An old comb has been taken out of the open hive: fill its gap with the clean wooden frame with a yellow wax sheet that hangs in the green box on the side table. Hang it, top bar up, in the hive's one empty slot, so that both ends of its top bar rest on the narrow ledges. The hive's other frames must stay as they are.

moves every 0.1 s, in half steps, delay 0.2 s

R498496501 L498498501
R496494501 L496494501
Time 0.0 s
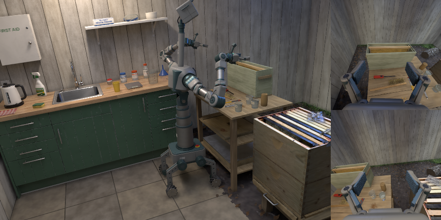C522 R641605749591511539538512408096e575666689 L594603915595528512514495401096e488622956

R496484499e498490500 L496484501e498486500
R494472499e498478501 L494472499e496474499
R494462499500500498500e496468501 L494464499500500498500e494462499
R496454501e492458498 L496456501e493454496
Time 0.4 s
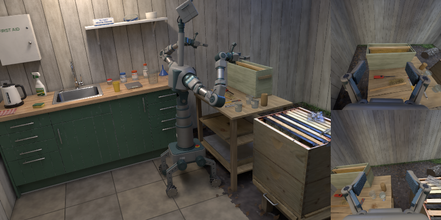C522 R641602749591511539538512408096e575664689 L594600915595528512514495401096e488621956

R496448501e491444496 L496448501e491444494
R498444501e489440493 L496444501e492442492
R498450500e493448496 L498450500e493448494
R498460500e496462499 L498462500e497456497
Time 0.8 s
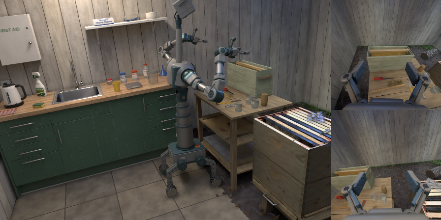C522 R640592749591511539538512408096e573655689 L593590915595528512514495401096e486611955

R498462500e498464501 L500462502e496458499
R498458501e498458500 L500458502e498456500
R498460501e498460500 L498460501e498458500
R498462501e498464501 L496462501e498460500
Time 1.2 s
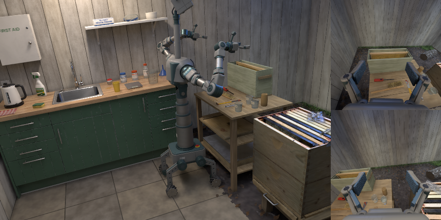C522 R640583749591511539538512408096e571644688 L593581915595528512514495401096e485600954

R498458501e498462501 L498460501e498456500
R498454500e498454500 L498454500e499452498
R498458500e498458500 L498458500e499456498
R498460501e498460500 L498462501e498460500
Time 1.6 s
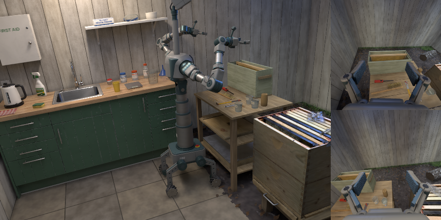C522 R640574749591511539538512408096e571635688 L593572915595528512514495401096e484590954

R498458501e498458500 L498460501e500458500
R498456500e500458500 L498456501e500456500
R498458500e500458500 L498458501e500456500
R498456501e500456500 L498456501500500500500e500456500
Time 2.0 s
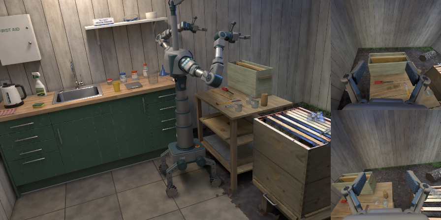C522 R641566749591511539538512408096e570626688 L594565915595528512514495401096e483581954

R498458501500500500500e502460500 L498458500e502458500
R498466501e503470503 L498466501e503466503
R498476500e505484505 L498478501e504476507
Re505494505
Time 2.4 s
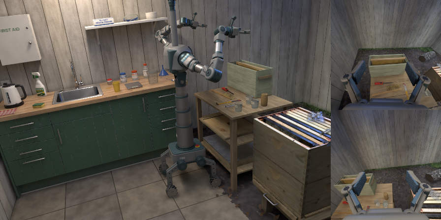C522 R641557749591511539538513408096e570617688 L594555915595528512514495401096e483571953

hold
hold
hold
hold
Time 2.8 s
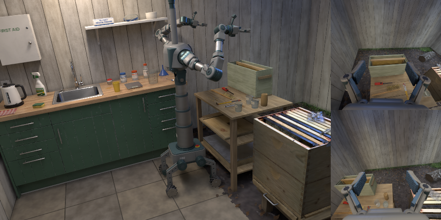C522 R641555749591511539538513408096e571615689 L594553915595528512514495401096e484568954

R496496501
B499499496
B495497486
B491495474
R491496494500500500500 L491494494500500500500 B488494464
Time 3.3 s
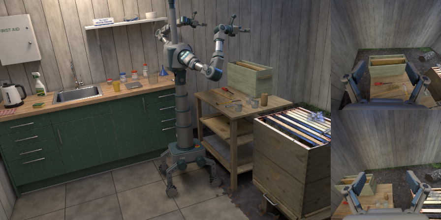C522 R641555749592511539537512408096e570615688 L594553915595528512514495401096e484568954

R492496492 B484492454
B481490445
B478489437
B476489431
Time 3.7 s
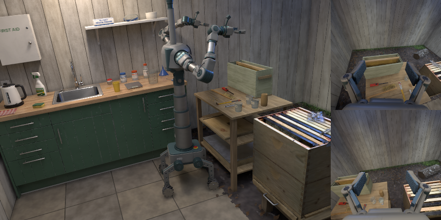C522 R627555733595511529527512405096e550615680 L599553903596528501503495400096e494568954

B474488427
B474488424
B474488423
B474488425
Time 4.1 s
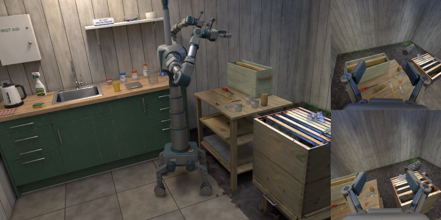C522 R597555705599511508507513401096e511615670 L605553877594528482482495402096e512568949

L501498506 B474488427
B476489431
B479490438
B481491445
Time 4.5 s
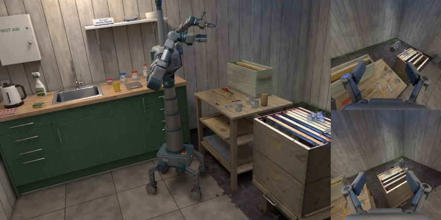C522 R557555683598511485484513402096e465615669 L604553848587528460460495409096e531568940

B484492454
B488493464
B492495475
B496498486
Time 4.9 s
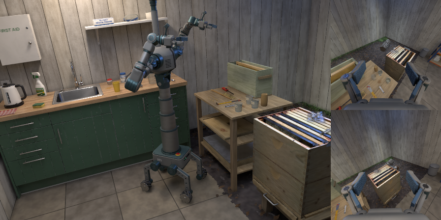C522 R524555673594511469467513406096e432614675 L600553828579528446445495417096e544568931

B499501493
B502506489
B504512477
B507519464
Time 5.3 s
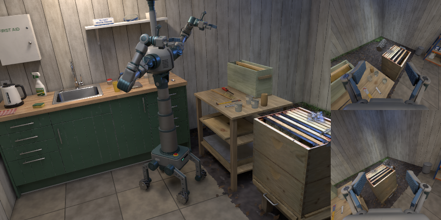C522 R514555671592511464462513408096e422614678 L598553822576528442440496420096e548569927

B509525453
B511530443
B513533436
B515536430
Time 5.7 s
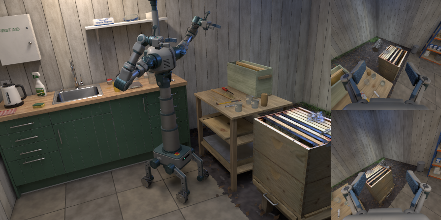C522 R506555672588511454453513413096e415613689 L605553813570528434432496427096e567570924

B515537427
B515537426
B515536427
B514534432
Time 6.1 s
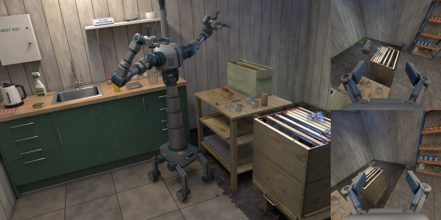C522 R492555680577511437436512424096e406614714 L619553797554528421418495442096e603569912

B512531439
B510526448
B508521458
B506516470
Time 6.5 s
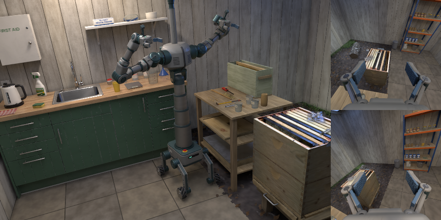C522 R479555688562511422421512440096e402615740 L627553777536528411408495461096e635568893

B503509483
hold
hold
hold
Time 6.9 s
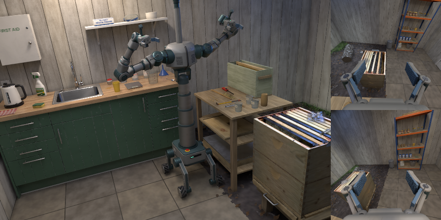C522 R474555693553511416416512448096e402615753 L630553767528528408405495470096e649567882

hold
hold
hold
hold
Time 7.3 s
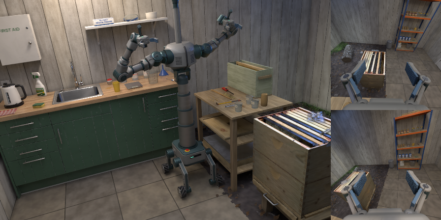C522 R472555693554511416416513448096e401615753 L628553767528528408405496470096e649567882

hold
hold
hold
Le495494505
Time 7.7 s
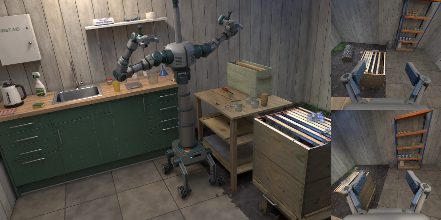C522 R473555693554511416416512448096e401614753 L629553767528528408405495470096e649568882

Le479482518
Le467472527
Le459466531
Le455464530
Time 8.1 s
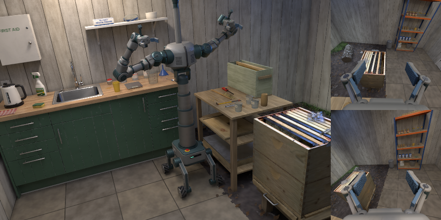C522 R473555693554511416416512448096e401614753 L629553767528528408405495470096e647566884

L504504516504500501500e471488526
L513514530508500502500e497522522
L524524545513500505500e511546521
L531534559517500506500e513560524
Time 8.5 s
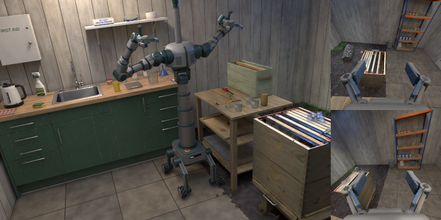C522 R473555693554511416416512448096e401614753 L629554768528530409405495470096e639561890

L536540573521500507500e507566531
L538546581525500508500
L539550586529500507500
L541550586529500507500
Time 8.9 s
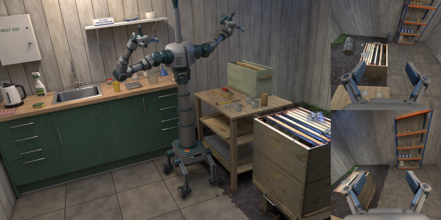C522 R473555693554511416416513448096e401614753 L635561779526541412405495470096e641574896

L541550586529500509500
L540550588529500509500
L540550588529500507500
L539550586529500507500
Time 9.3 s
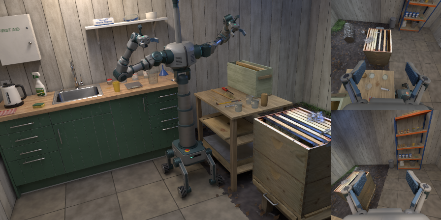C522 R473555693554511416416512448096e401615753 L644572798522559422405495470096e635585906

L539548586529498507500
L540548588529498507500
L540548588529500509500
L541548586529500509500
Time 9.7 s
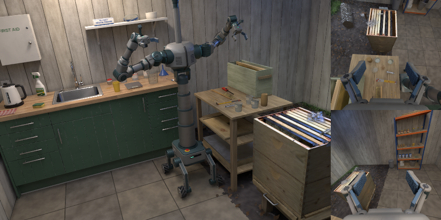C522 R473555693554511416416512448096e401614753 L653584816518574435405496469096e627590913

L541548586529498507500
L540548588529498507500
L540548588529500507500
L540548588529500507500
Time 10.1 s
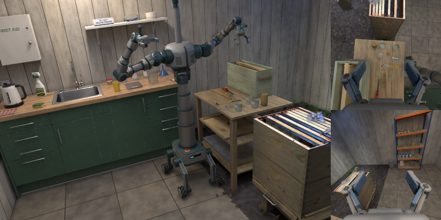C522 R473555693554511416416512448096e401614753 L662595834512587452405496469096e620591917

L541548586529500507500
L541546586529500507500e496492501
L540546588530500505500e498492500
L540546588530500505500e500488498
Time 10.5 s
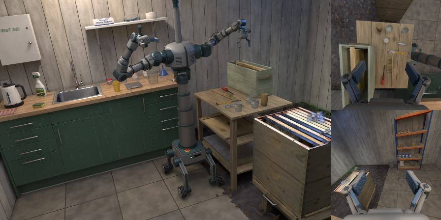C522 R473555693554511416416512448096e401614753 L671606853506595470405496469096e617590919

L538546588529498507500
L539546586529498507500
L541546586529500507500
L541544586529500507500e511472488
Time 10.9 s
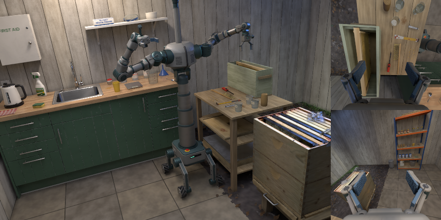C522 R473555693554511416416512448096e401615753 L680617871501599489405497468096e617588918

L540544588530500505500e518476486
L540544588530500505500
L539542586530502505500
L539542584530502505500
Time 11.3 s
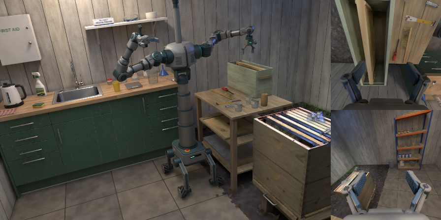C522 R473555693554511416416512448096e401614753 L688627887495600507405497468096e620584916

L535538577526500504500
L529530565522500503500
L521520550518500502500
L516512535514500501500
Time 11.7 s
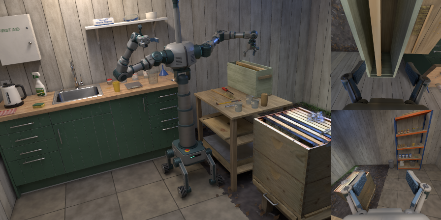C522 R473555693554511416416512448096e401614753 L698638907489595528405499468096e627583912

L509504521
hold
L498496501
hold
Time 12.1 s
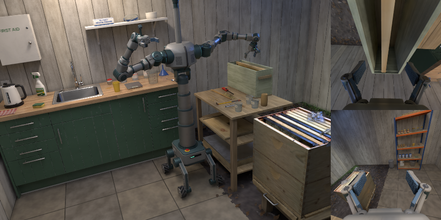C522 R473555693554511416416512448096e401614753 L702643915487592537405499468096e631584909

hold
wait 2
L496494501
hold
hold
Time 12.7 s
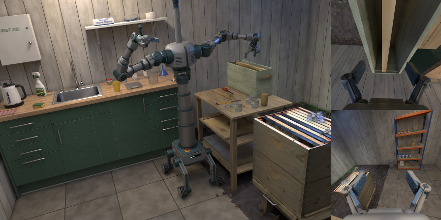C522 R473555693554511416416512448096e401614753 L702643915487592537405500468096e631583909

L498496500
hold
L498500500500500500488e504510501
L499516498498502500500
L501532496496502499474
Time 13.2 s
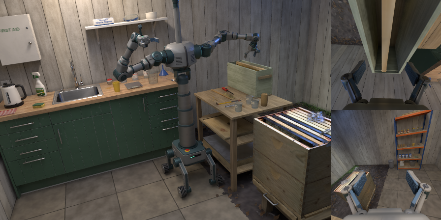C522 R473555693554511416416512448096e401614753 L702642915487592537405500468096e631583909

L501544496494502499500
L501548496495502497478
L501542496497502497500
L499534498498500500484
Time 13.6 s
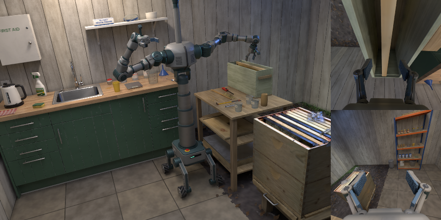C522 R473555693554511416416512448096e401614753 L702649915488593535405499469068e631587909

L498526500498500500500
L498520500e500514502
Le500510502
hold
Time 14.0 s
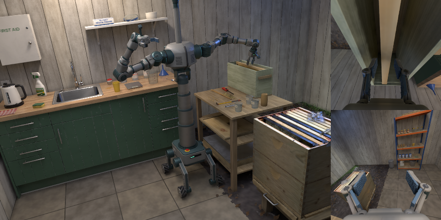C522 R473555693554511416416512448096e401614753 L703658914489594533405500470044e632590909

L498496500
L498496500500500500489
L498498500
hold
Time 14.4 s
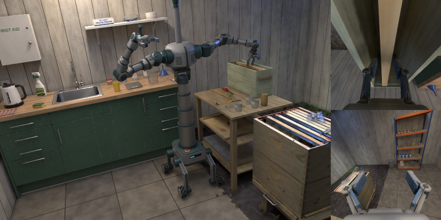C522 R473555693554511416416512448096e401614753 L703660914489594533405500470044e632591910

hold
L498496500500500500467
hold
L498498501
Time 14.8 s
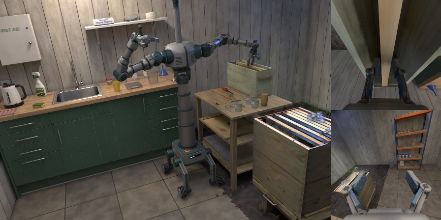C522 R473555693554511416416512448096e401614753 L703660914489594533405500470033e632591909

hold
hold
hold
L498480501
L498460501
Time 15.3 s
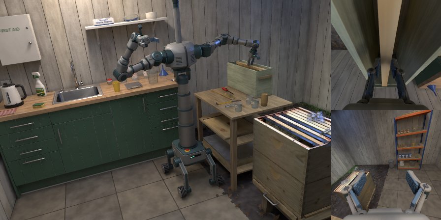C522 R473555693554511416416512448096e401614753 L703660914489594533405499470027e632591909

L498440500
L496424499e491478502
L496410499e492474500
L496402499e495470497
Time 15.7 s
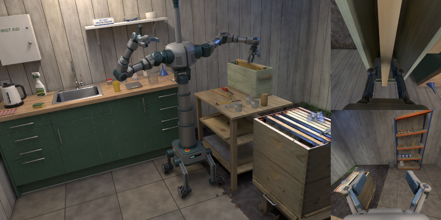C522 R474555694553511416416512448096e401614753 L703653914489594533405499470027e631588910

L496400499e496464493
L498400501e498446485
L498398501e497440481
L498398501e498436475
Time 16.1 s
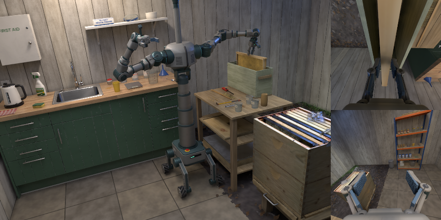C522 R473555694553511416416512448096e401615753 L703630914489594533405499470027e630581909

L498402500e500446473
L496406499e501448471
L498418501500500498500e499450469
L498432501e502464474
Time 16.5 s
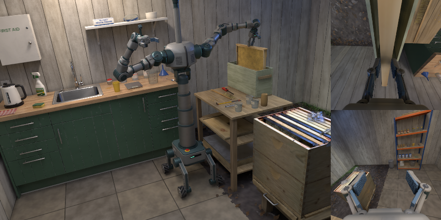C522 R473555693553511416416512448096e401615753 L703609914489594533405499470027e630568904

L498450501e504480483
L498464501
L498480501
hold
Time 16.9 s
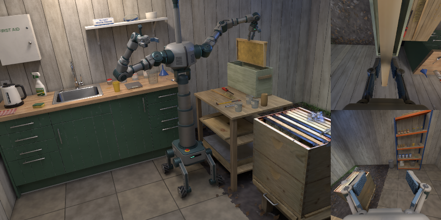C522 R473555693554511416416512448096e401614753 L703596914489594533405500470027e630560899

hold
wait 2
L494494501
hold
hold
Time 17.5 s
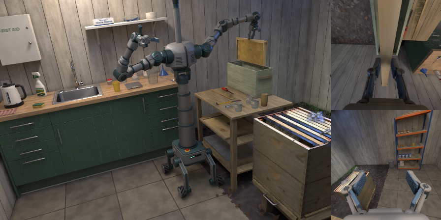C522 R473555693554511416416512448096e401615753 L703595914489594533405500470027e630559898

hold
B501500500
B503499500
B507496501
B511493501
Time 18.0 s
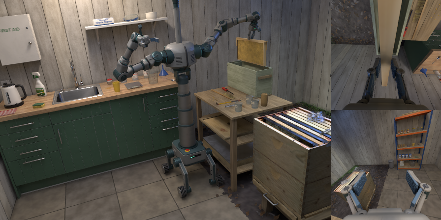C522 R473555693554511416416512448096e401615753 L703595914489594533405500470027e630559898

B514491501
B517490501
B521488502
B525486502
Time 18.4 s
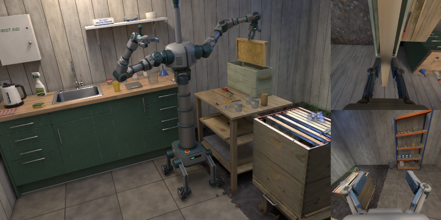C522 R473555687554511416416512448096e401615747 L702595909489594533405500470027e629559893

B528484502
B531483502
B534481503
B538479503
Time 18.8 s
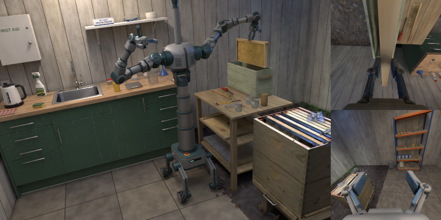C522 R471555674554511417416512447096e399615734 L699595897489594533405500469027e626559882

B541477503
B543475504
B545473504
B548472504
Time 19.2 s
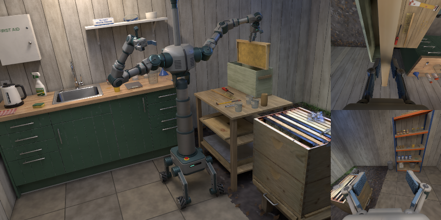C522 R470554657555511417417512446096e397615715 L696595882489594533405500468027e623559864

B551471504
B552470504
B555469504
B557468504
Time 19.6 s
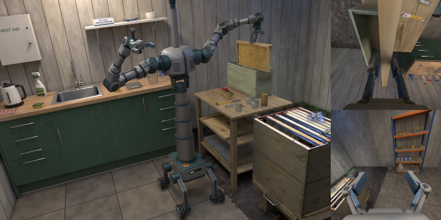C522 R468555629556511418417512445096e395615689 L690595856488594533406500467027e618559841

B558467505
B559466505
B561466505
B562465505
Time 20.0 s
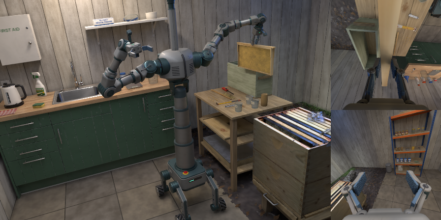C522 R467555599557511419418512444096e392615658 L686595830488594533406500466027e614559814

B563464505
B564464505
B564464505
B564463505
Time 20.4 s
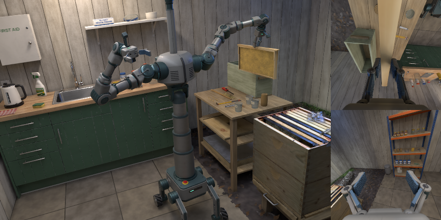C522 R465555570558511420419512443096e390615625 L681595804487594532407500464027e609559784

B564463505
B564463505
B564464505
B564464505
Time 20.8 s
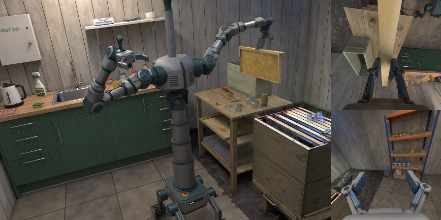C522 R464555533560511421420512441096e388615590 L676595770487594532407500463027e605559753

B563464505
B562465505
B560466505
B559466505
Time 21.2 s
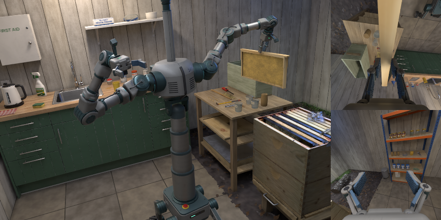C522 R464555499561511422421512440096e387615556 L672595740486594532408500461027e601559722

B558467505
B556468504
B554469504
B552470504
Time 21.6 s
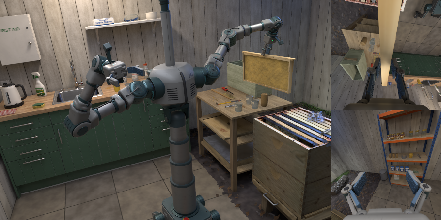C522 R464555469562511422422512439096e386614524 L668595713486594532408500460027e598559693

B550472504
B548473504
B545474504
B542476503
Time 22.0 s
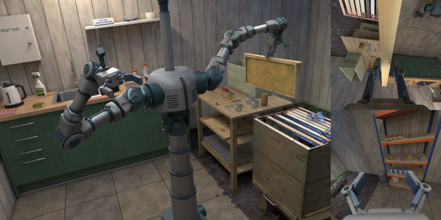C522 R464555442563511423422512438096e385614496 L666595689485594532409500459027e596559667

B539478503
B537479503
B533481503
B530483502
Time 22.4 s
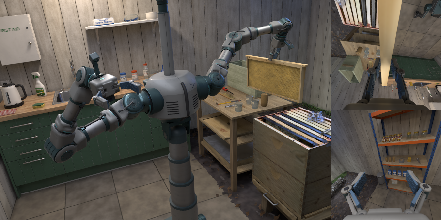C522 R465555420564511424423512437096e386614473 L663595669485594532409500458027e594559646

B527485502
B524486502
B520488502
B517490501
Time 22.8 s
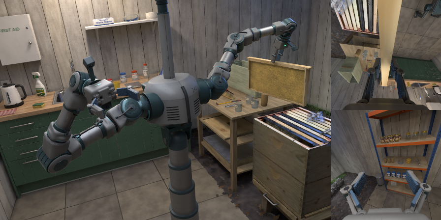C522 R465555405564511424424512437096e386614456 L662595655485594532410500457027e593559631

B513493501
B509495501
B506497500
hold
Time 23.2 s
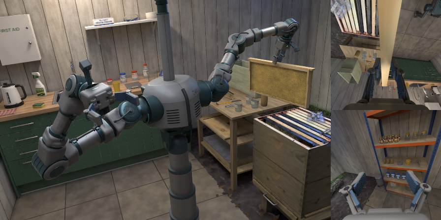C522 R465555397565511425424513436096e386614447 L661595648485594532410500457027e592559622

hold
hold
hold
hold
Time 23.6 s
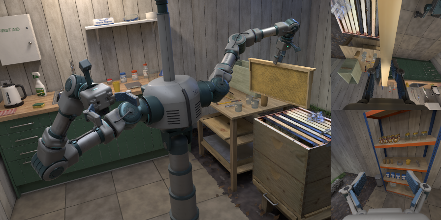C522 R466555396565511425424512436096e386614445 L662595647485594531410500457027e592559621

hold
hold
hold
hold
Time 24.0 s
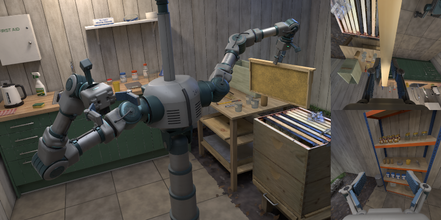C522 R466555396565511425424512436096e386614445 L662595647485594531410500457027e592559621

L501512494500502500500
L509534490500504500500
L514552485500506500500
L519566482500508500500
L522580479500510498500
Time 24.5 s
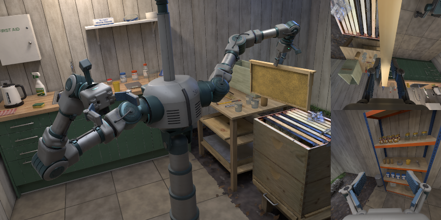C522 R466555396565511425424512436096e386615445 L663599646485594532409500458027e592561622

L522588477500512498500
L522590477500512500500
L519586480500510500500e519538505
L514576485498506500500e517536504
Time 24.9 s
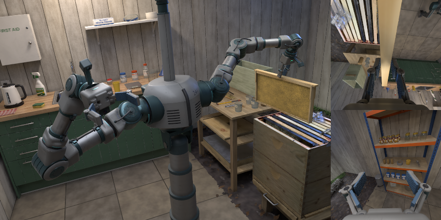C522 R466555396565511425424512436096e386615445 L668615642488594533407501464027e594567624

L507564489e514528501
L501546494
L499528498
L496510499
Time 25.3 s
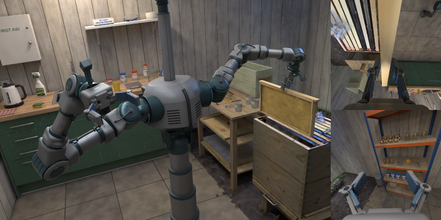C522 R466555396565511425424512436096e386615445 L672636638490594533405501469027e598574624

hold
hold
hold
hold
hold
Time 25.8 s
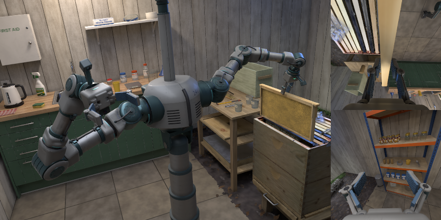C522 R466555396565511425424512436096e386615445 L673641638490594533405501470027e599576624

L496492501
hold
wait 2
L498512500502502500500
L499532498
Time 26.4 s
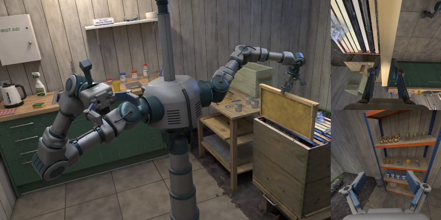C522 R466555396565511425424512436096e386615445 L672641638490594533405501470027e599575624

L497544497502500500500
L497552497
L498562500
L498570500e519532497
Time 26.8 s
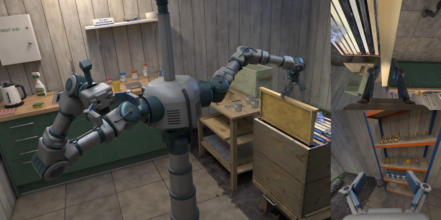C522 R466555396565511425424512436096e386615445 L673649638490593535405501470027e600577624

L498572500e517534496
L498572500e520532493
L498570500e521530489
L496562499e521528489
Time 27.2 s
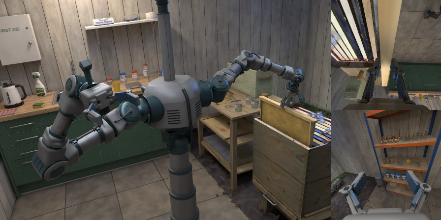C522 R466555396565511425424512436096e386615445 L673667638490593534405501470027e604584623

L496546499
L498530500
L498512500
hold
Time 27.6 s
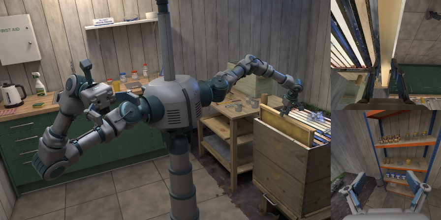C522 R466555396565511425424512436096e386615445 L673680638490593534405501470027e608590621

hold
L496494501
L496496501
L496506499
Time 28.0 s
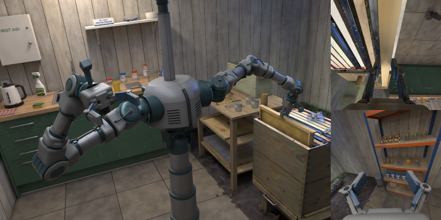C522 R466555396565511425424512436096e386615445 L673682638490593534405500470027e609590620

L496518499
L496528501
L498532500
L498536500500500500500
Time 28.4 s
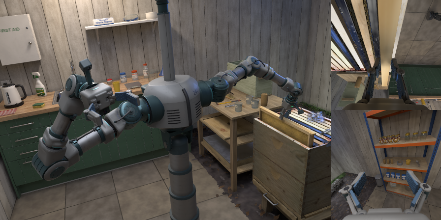C522 R466555396565511425424512436096e386615445 L673685638490593534405501470027e610591620

L498538500
L498536500
L498534500500500500500
L498528500
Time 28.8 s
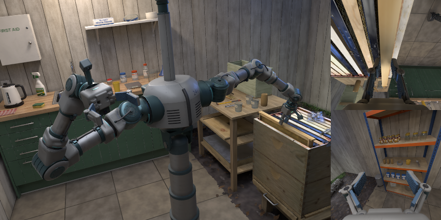C522 R466555396565511425424512436096e386615445 L673695638489594534405500470027e614595616

L496522499
L496518501e508516492
L498514501
L498506500
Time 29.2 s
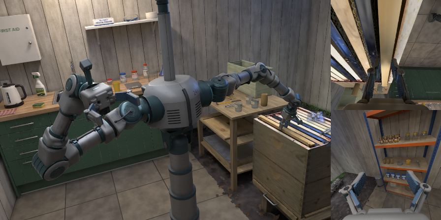C522 R466555396565511425424512436096e386615445 L673702638489594534405500469027e617599613

hold
hold
hold
L498496500500500500509
hold
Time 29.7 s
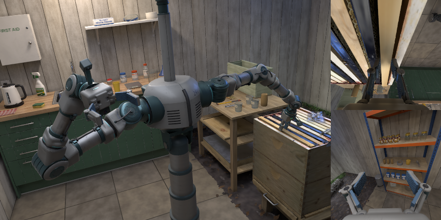C522 R466555396565511425424512436096e386614445 L673705638489593534405500470027e618601611

hold
L496492501
L496494501500500500510
L496494501500500500510
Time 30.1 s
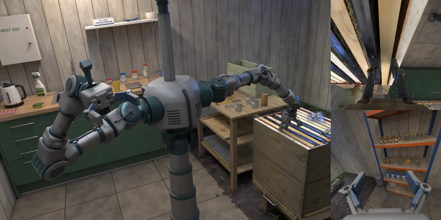C522 R466555396565511425424512436096e386615445 L673705638489593534405500470027e619602611

L499486498500500500507
L499472496
L496456493498500500514
L490442489
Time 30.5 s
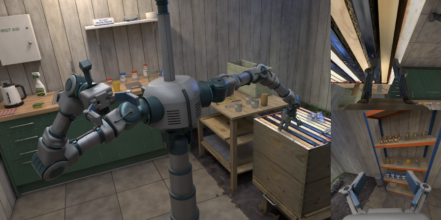C522 R466555396565511425424512436096e386614445 L673704638489593534405500470036e618601612

L482432483498500500518
L471424476e453456540
L462422472496500499524e446456542
L456426469494498499500
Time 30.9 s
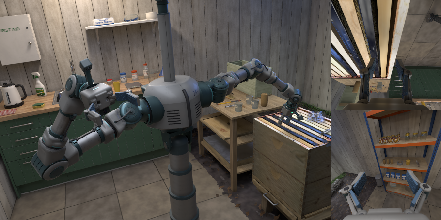C522 R466555396565511425424512436096e386614445 L671692635490594533405500470058e612594618

L456436471496498499517
L463446476496500501500
L469458482496500501508
L479470486
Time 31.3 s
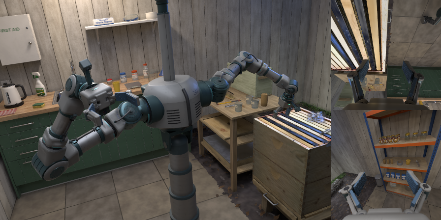C522 R466555396565511425424512436096e386615445 L664678629491595531405501470084e601583626

L485482492
L493492496
hold
hold
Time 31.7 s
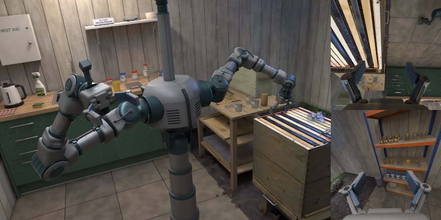C522 R465555396565511425424512436096e386614445 L659670625491595529405501470096e596579628

hold
hold
L498500500
hold
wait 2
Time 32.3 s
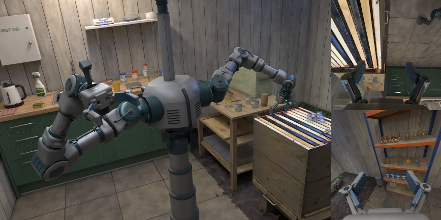C522 R466555396565511425424512436096e386614445 L658670625491595529405500470096e596579628

hold
hold
hold
hold
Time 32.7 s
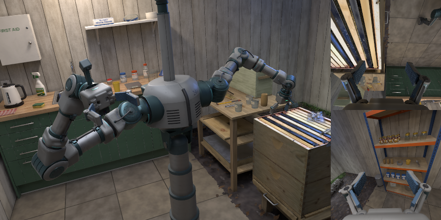C522 R466555396565511425424512436096e386614445 L658670625491595529405500470096e596579628

hold
hold
hold
hold
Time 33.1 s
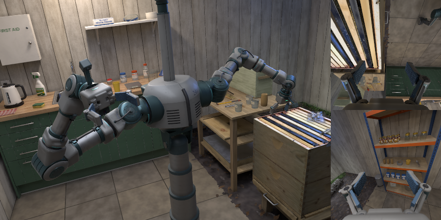C522 R466555396565511425424512436096e386614445 L658670625491595529405500470096e596579628

done
